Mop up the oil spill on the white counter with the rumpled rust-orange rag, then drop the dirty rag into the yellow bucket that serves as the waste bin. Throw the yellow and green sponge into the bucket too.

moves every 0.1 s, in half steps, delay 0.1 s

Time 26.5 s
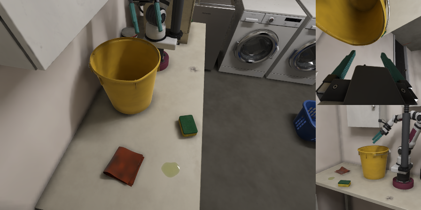C554 R498584396520571432592510538080

hold
R500500492502498502500
R498502479502494509500
R497502460505488515500
R497502442505484524500
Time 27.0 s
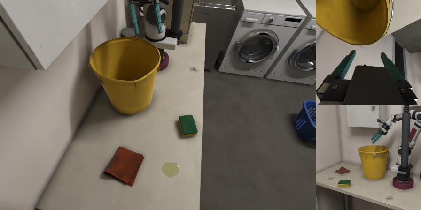C554 R497584392519573434590514541080

R500502428504482528500
R500502424504480530500
R503502423504478530500
R505504421502478529500
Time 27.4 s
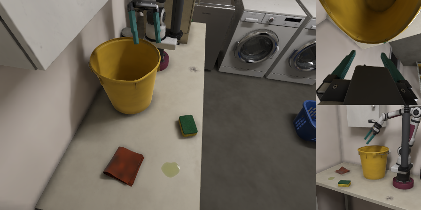C554 R497585377513579440579528555080

R505506421502478529500
R505508421500478529500
R505510423500478529500
R504512425500478529500
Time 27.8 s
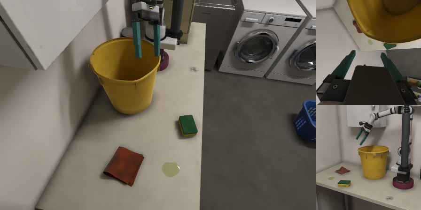C554 R498587360505583444560542568080

R502516427500478529500
R499522430500478529500
R498530436502478529500
R495534439502478529500
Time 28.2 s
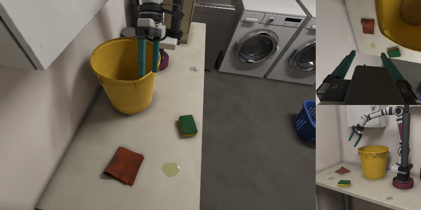C554 R499592343495584446535552578080

R490538443502478529500
R489542448504478530500
R488546452504478530500
R486550454506478528500
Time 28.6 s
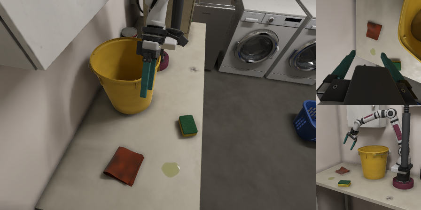C554 R497600333487584447513554583080

R485554456508478528500
R484558460508478528500
R482558461508478526500
R480560463510478527500
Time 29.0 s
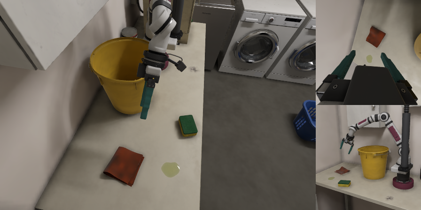C554 R494613322477584450485548587080

R479564465512478527500
R481566467512478527500
R480566471513478525500
R477568472515478526500
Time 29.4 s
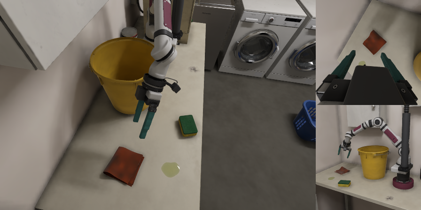C554 R490626316470583454465536587080

R475570474517478526500
R477572474517478524500
R477572476518478522500
R476570478518478522500
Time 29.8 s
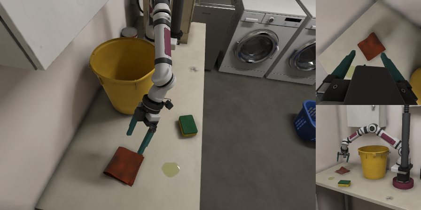C554 R485643309461583460444514582080

R479560483515482518500
R482544488511488513500
R489526493507492508500
R494510499
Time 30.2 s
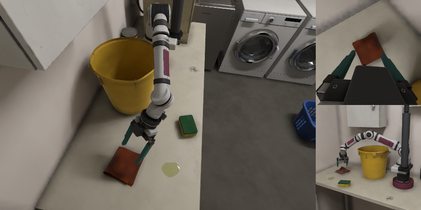C554 R482652306457582463436501577080

hold
hold
R498502500
R495512495
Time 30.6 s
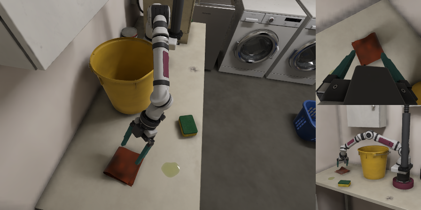C554 R482653306457582463435501576080

R492526492
R484542488500500502500
R481554485
R483550486
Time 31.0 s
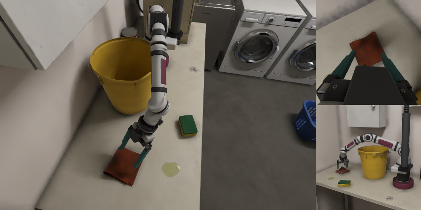C554 R479660304456582463435500576080

R486540489
R490530492
R493524492500500500460
R497514495500500500460
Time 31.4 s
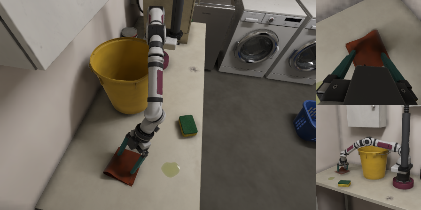C554 R476668302456582463435500576080

R498512500500498498490
R498512500498498498490
R500512500498500498490
R500512500498500498490
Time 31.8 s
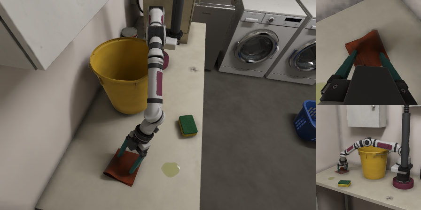C554 R476668302456582463435499576065

R502512500498500498490
R502512500498500498490
R502512498501500496490
R502512500501500496490
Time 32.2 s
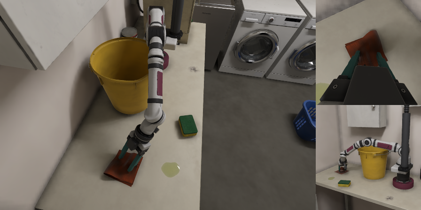C554 R476668302455581463435499576045

R502512500498500498490
R502512500498500498490
R502512500499498496490
R502512500499498496490
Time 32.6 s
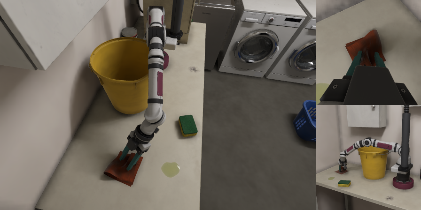C554 R476668302455581463435499576033

R502512500500500498490
R502512500500500498490
R502512500499500496490
R502512500499500496490
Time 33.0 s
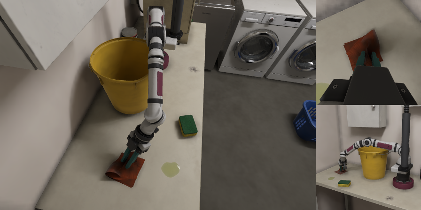C554 R476668302455581463435499576015

R502512500500500498493
R502512500500500498494
hold
hold
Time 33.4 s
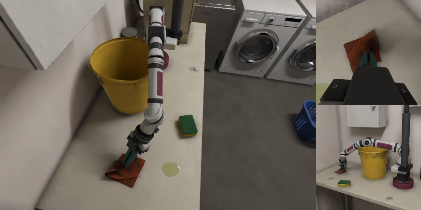C554 R476668301456581462435499576005

hold
hold
R518506502500494498490
R538498502500488498500
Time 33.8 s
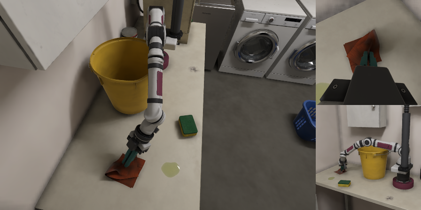C554 R477668301456581462434500575002

R563498502502482498500
R584500500502476498500
R592502500500472498500
R594504500500470498500
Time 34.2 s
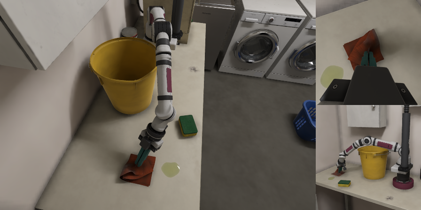C554 R491668302462582456424499565002

R592504500500470498500
R594504500500470498500
R594506500500470498500
R590506500500472498500
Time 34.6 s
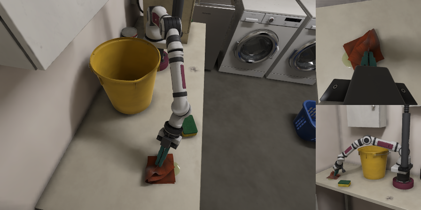C554 R511668302473582449412499547002

R571504502500478498500
R553504502500484498500
R529504500500490498500
hold
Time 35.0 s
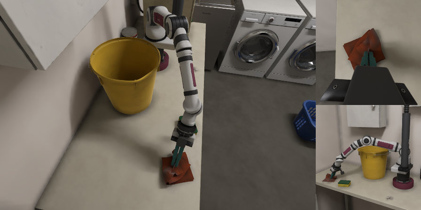C554 R525668301481582446406500533002

R500504500
hold
R501504504
R506504518
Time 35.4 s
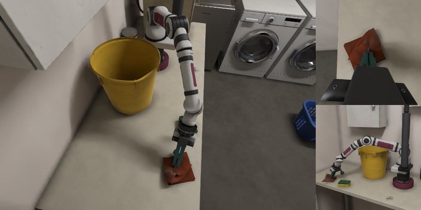C554 R526668301482582446405500532002

R507504532
R484504546
R455504547
R431504526
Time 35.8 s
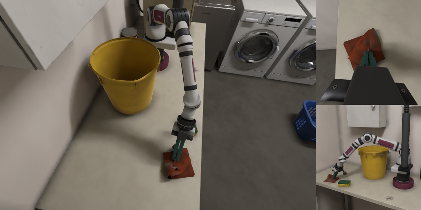C554 R525668308482582445405501532002

R421504495
R430504464
R449504442
R479504428500502502500
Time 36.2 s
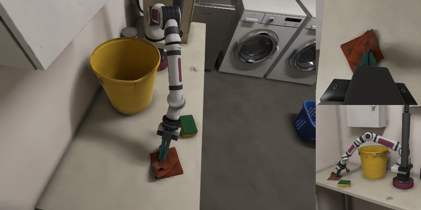C554 R511668306482582446405501532002

R511504423
R543504438
R566504459
R575504494
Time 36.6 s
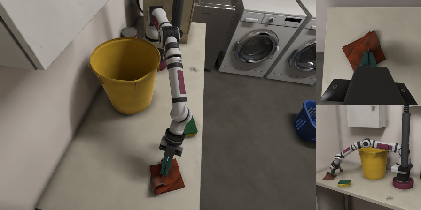C554 R516669292481582447406499533002

R570504526
R549504556
R520504574
R481504576
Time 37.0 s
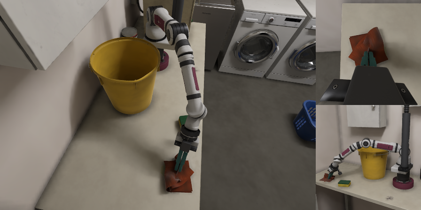C554 R528668299481581445405500532002

R449504562
R428504529
R423504495
R439502460
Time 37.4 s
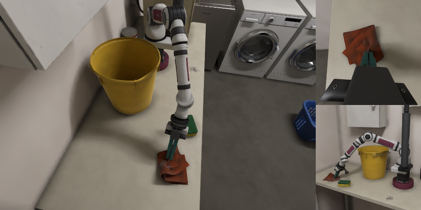C554 R518669308482582445405501532002

R465502437
R503502431
R536502440
R560504470
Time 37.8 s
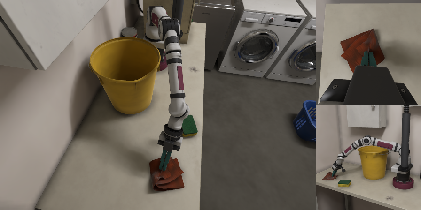C554 R514669296481582447406500533002

R565504502
R550504534
R527504555
R495504558
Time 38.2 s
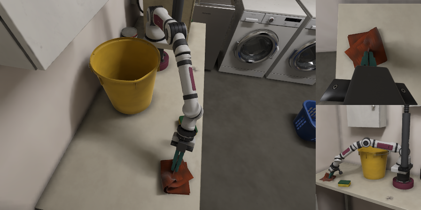C554 R525669298481581445405500533002

R467504548
R450504524
R448504497
R459502470
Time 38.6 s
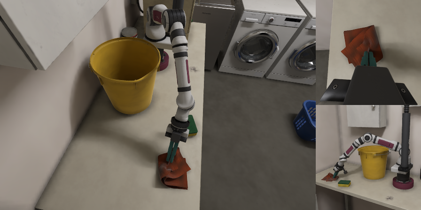C554 R519669305482582445405501532002

R477498454
R493480457
R502454472500500502500
R497424495499500504500
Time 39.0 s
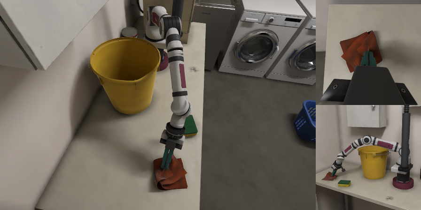C554 R515666298481582446406500533002

R488404516501500504500
R484396527503502505500
R481396531503502507500
R481396531
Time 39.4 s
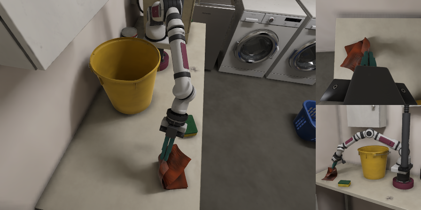C554 R512645301478582447406497533002

R480396533503502505500
R480396534503502505500
R480398536503502505500
R480400536503502505500
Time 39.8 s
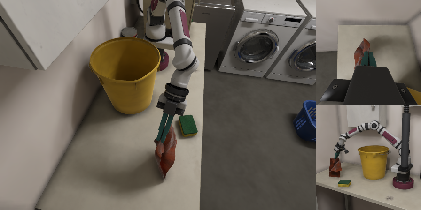C554 R509623308476581447406493533002

R480404536501502504500
R483424529501502504500
R487448522
R493474511
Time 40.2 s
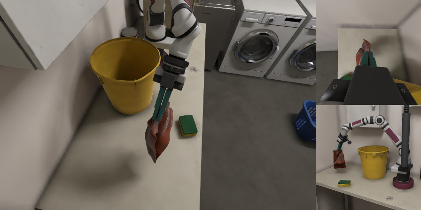C554 R505604315473581448406491534002

R497492503
hold
R500500500
hold
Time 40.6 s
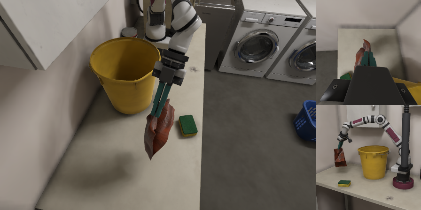C554 R504602316473581449407490534002

hold
hold
hold
hold
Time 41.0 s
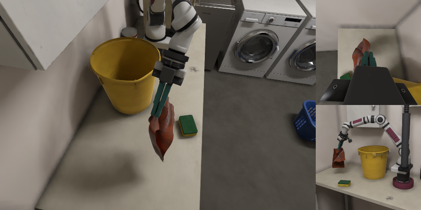C554 R504602316473581449407490534002

hold
hold
hold
hold
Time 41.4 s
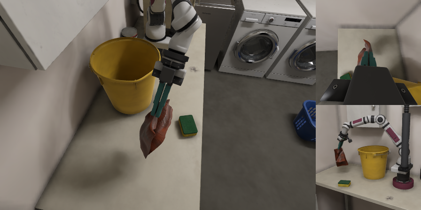C554 R504602316473581449407490534002

R496482509
R490462518502500502500
R483440531
R479424540502500502500
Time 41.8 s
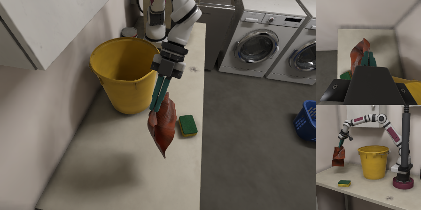C554 R503597319472581449407489534002

R477416548503502503500
R475412550503502503500
R472414553503502503500
R471414555503502505500
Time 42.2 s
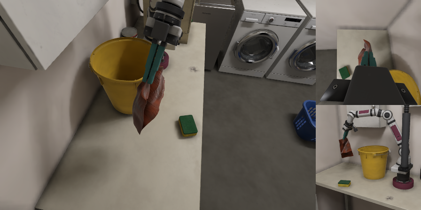C554 R497576331471581450407488535002

R470418561505500505500
R469424567
R465438574505502503500
R461454584507504506500
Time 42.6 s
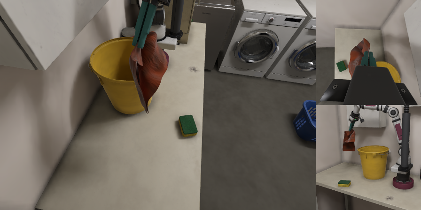C554 R491561343469582451407485534002

R459478591509502506500
R460504596511502505500
R465534591511502505500
R474558582511502505500
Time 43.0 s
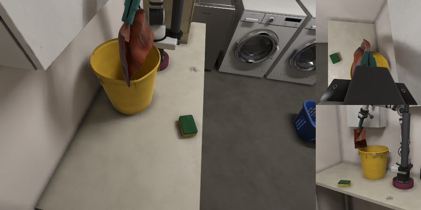C554 R483558362466583456408481534002

R482576572509502504500
R491588559509502504500
R493596548507500504500
R493598541506498501500
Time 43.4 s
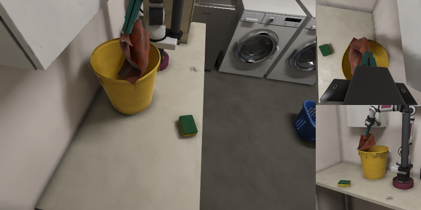C554 R480576376463584460409476534002

R492598537506498501500
R491598533
R488596528
R486592526502498498500
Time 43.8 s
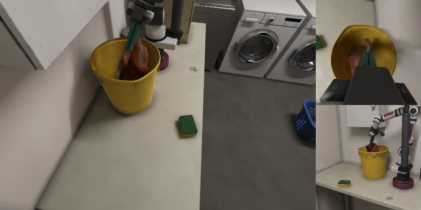C554 R478597384462585462409474532002

R489572520
R493550513502498498500
R497524505
hold
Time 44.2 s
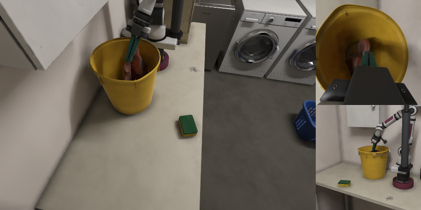C554 R476612388464585463408474530002

R500500500
hold
hold
R500500500500500500540
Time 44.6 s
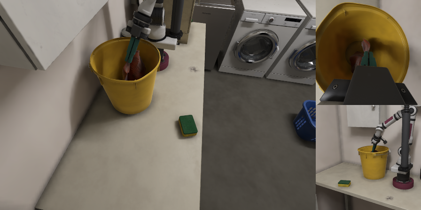C554 R476612388464586463408474530002

R500500500500500500540
R500500500500500500540
R500500500500500500536
hold
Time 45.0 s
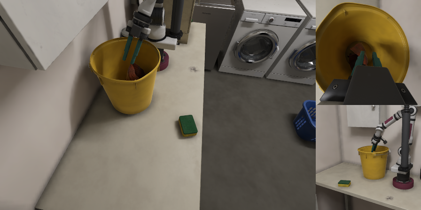C554 R476612388464586463408474530031

hold
hold
hold
hold
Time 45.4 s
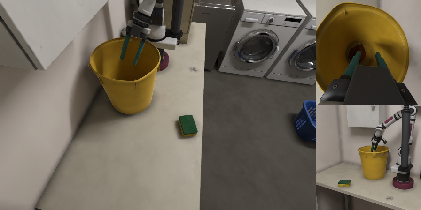C554 R476612388464586463408474530045

hold
R509482498500498500534
R517462496498496500500
R532440487497492497500
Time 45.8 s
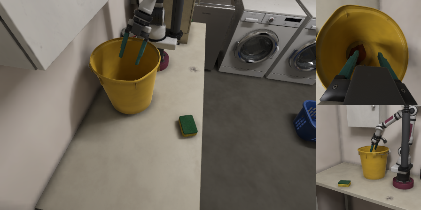C554 R477609387464585462408474529067

R544426475497490495500
R560428462497488495500
R572442453497486497500
R582462446497484497500
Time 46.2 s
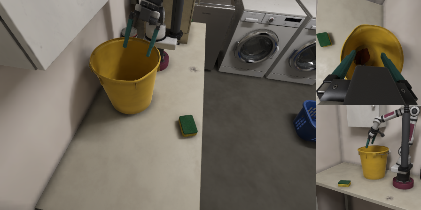C554 R488594381469585458405477523079

R588480444495484497500
R592498445495486497500
R594516447495486497500
R593534451495484497500
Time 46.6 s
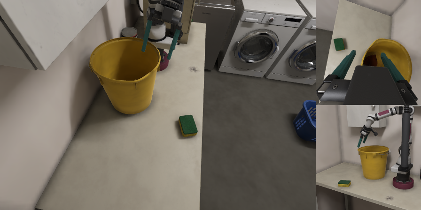C554 R507591370475584453403479514079

R588546456495484497500
R580560462495486497500
R572572469495486497500
R563584475497486495500
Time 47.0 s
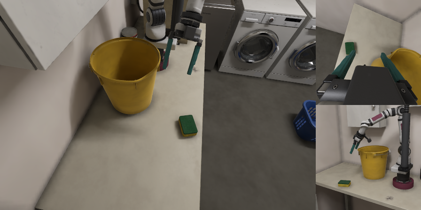C554 R524602361480583448402480505079

R554592479497486495500
R545596481497488495500
R541600482499488496500
R535602481499486496500
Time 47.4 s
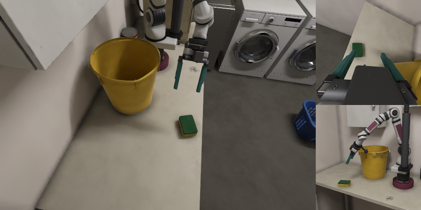C554 R535622356486582445402481497079

R531600482501486494500
R526598483501488494500
R520592482501488494500
R514570485503490497500
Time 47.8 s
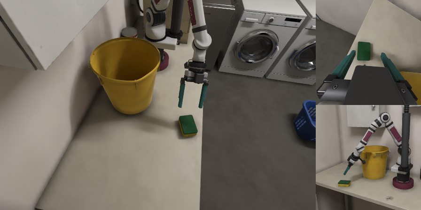C554 R542645351494583444402484487079

R507546489503494497500
R503524495
hold
hold
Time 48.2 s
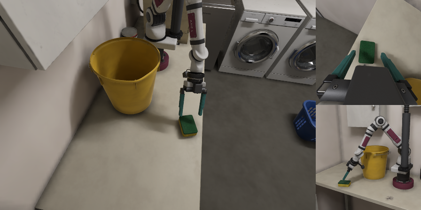C554 R543651349497583445402486484079

hold
R500510498500498500500
R499524494
R499540487498498500500
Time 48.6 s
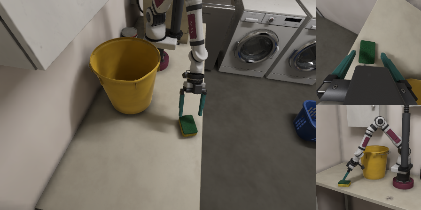C554 R543654349497583445402486483079

R500552484
R500550484500498500500
R499540485
R500532490
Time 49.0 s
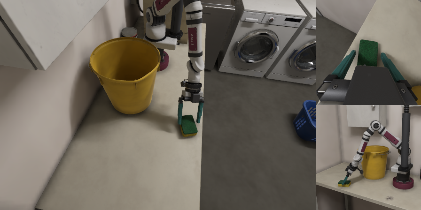C554 R543663346498583444403486483079

R502524492
R501514494
hold
R500500500
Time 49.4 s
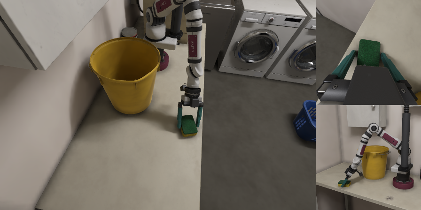C554 R543667344498583444403486482079

R500500500500500500462
hold
hold
hold
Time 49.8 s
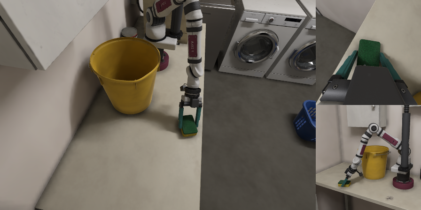C554 R543668344498583444403486482061

hold
hold
hold
hold
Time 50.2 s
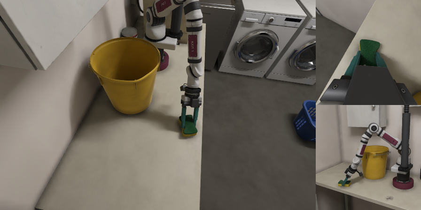C554 R543667344498583444403486482043

R497482505
R493460511500502502500
R490436516500506502500
R487422520500508502500
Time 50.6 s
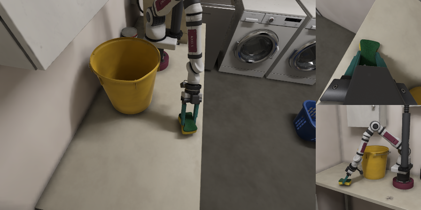C554 R542661346497583444403485484043

R488432518500506502500
R491452512500504502500
R497476505500502502500
R498492502
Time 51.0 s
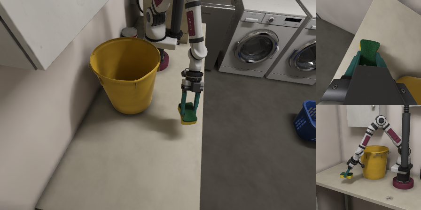C554 R540648349494582444402484487043

hold
hold
R495484503500502500500
R490462506
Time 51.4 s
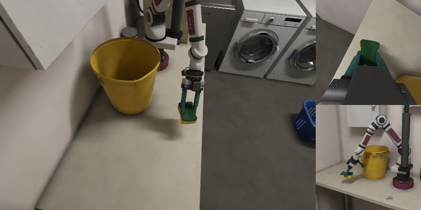C554 R539648349493582444402484488043

R481438510500504502500
R474418515500506502500
R472406516500508502500
R472400516500508502500
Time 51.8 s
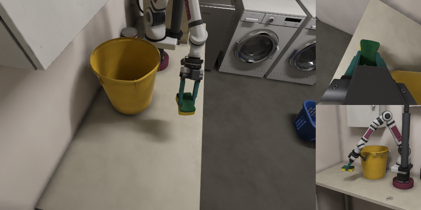C554 R535633352491582444402483491043

R469398518500508502500
R467400519502508502500
R463400518502506502500
R459402520502506500500
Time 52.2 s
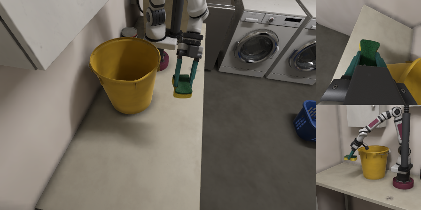C554 R528611356487582444402482496043

R454406525504508501500
R444412529503508503500
R433424534503508503500
R423440542503508503500
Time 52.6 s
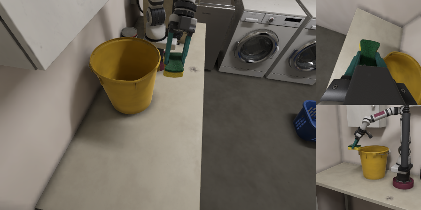C554 R517591362485583447402482500043

R413466548505508505500
R408492555505510505500
R411518558505510505500
R416540557507508508500
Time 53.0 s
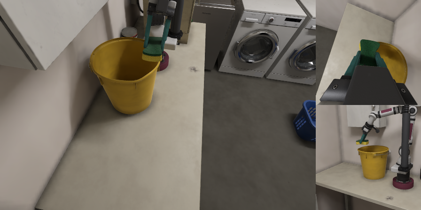C554 R499586373481584450402481505043

R420556554507508508500
R427566551505508507500
R435576543505506507500
R444580533505506505500
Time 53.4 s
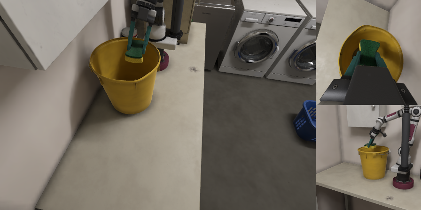C554 R483599384476585453403477508043

R458568521505506505500
R473550510
R487526503
hold
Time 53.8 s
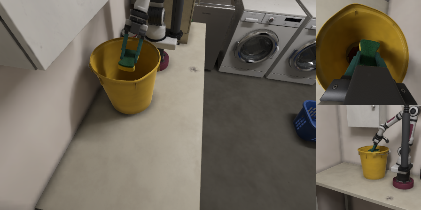C554 R476612388473585456404474510043

hold
R500500500500500500537
hold
hold
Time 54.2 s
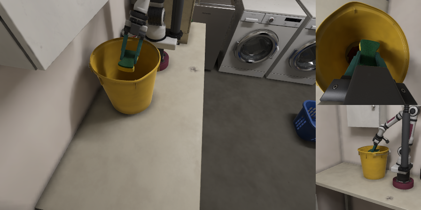C554 R476612388472585456404474510048

hold
hold
hold
R500498502
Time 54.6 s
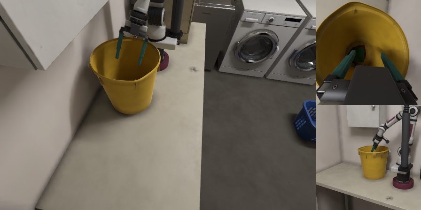C554 R476612388472585456404474510080

R502484509502500500500
R508464518
R514440530502502500500
R516420538
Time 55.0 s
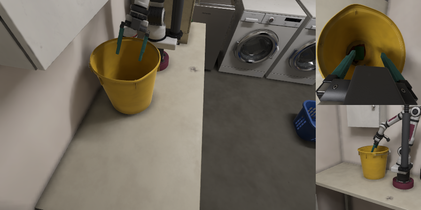C554 R477606391472586457404474510080

R517410543
R515412544
R511430535500500500500
R507452524
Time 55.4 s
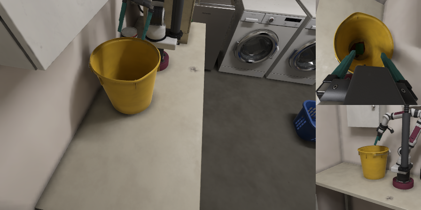C554 R480588400472585456404474511080

R502476511500500500500
hold
R500500500
hold
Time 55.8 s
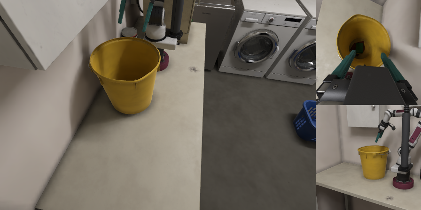C554 R481583402472585456404474511080

hold
hold
hold
hold
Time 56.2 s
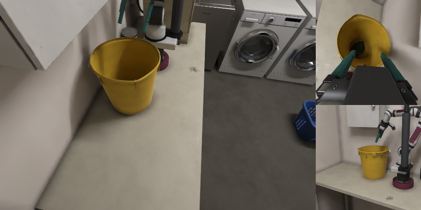C554 R481583402472585456404474511080

hold
hold
hold
hold
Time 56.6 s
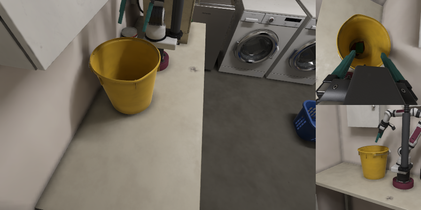C554 R481583402472585456404474511080

hold
hold
hold
hold
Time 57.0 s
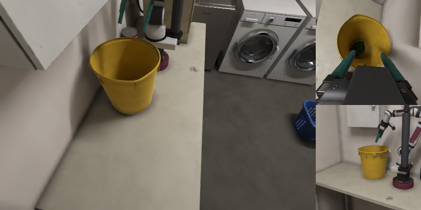C554 R481583402472585456404474511080

done
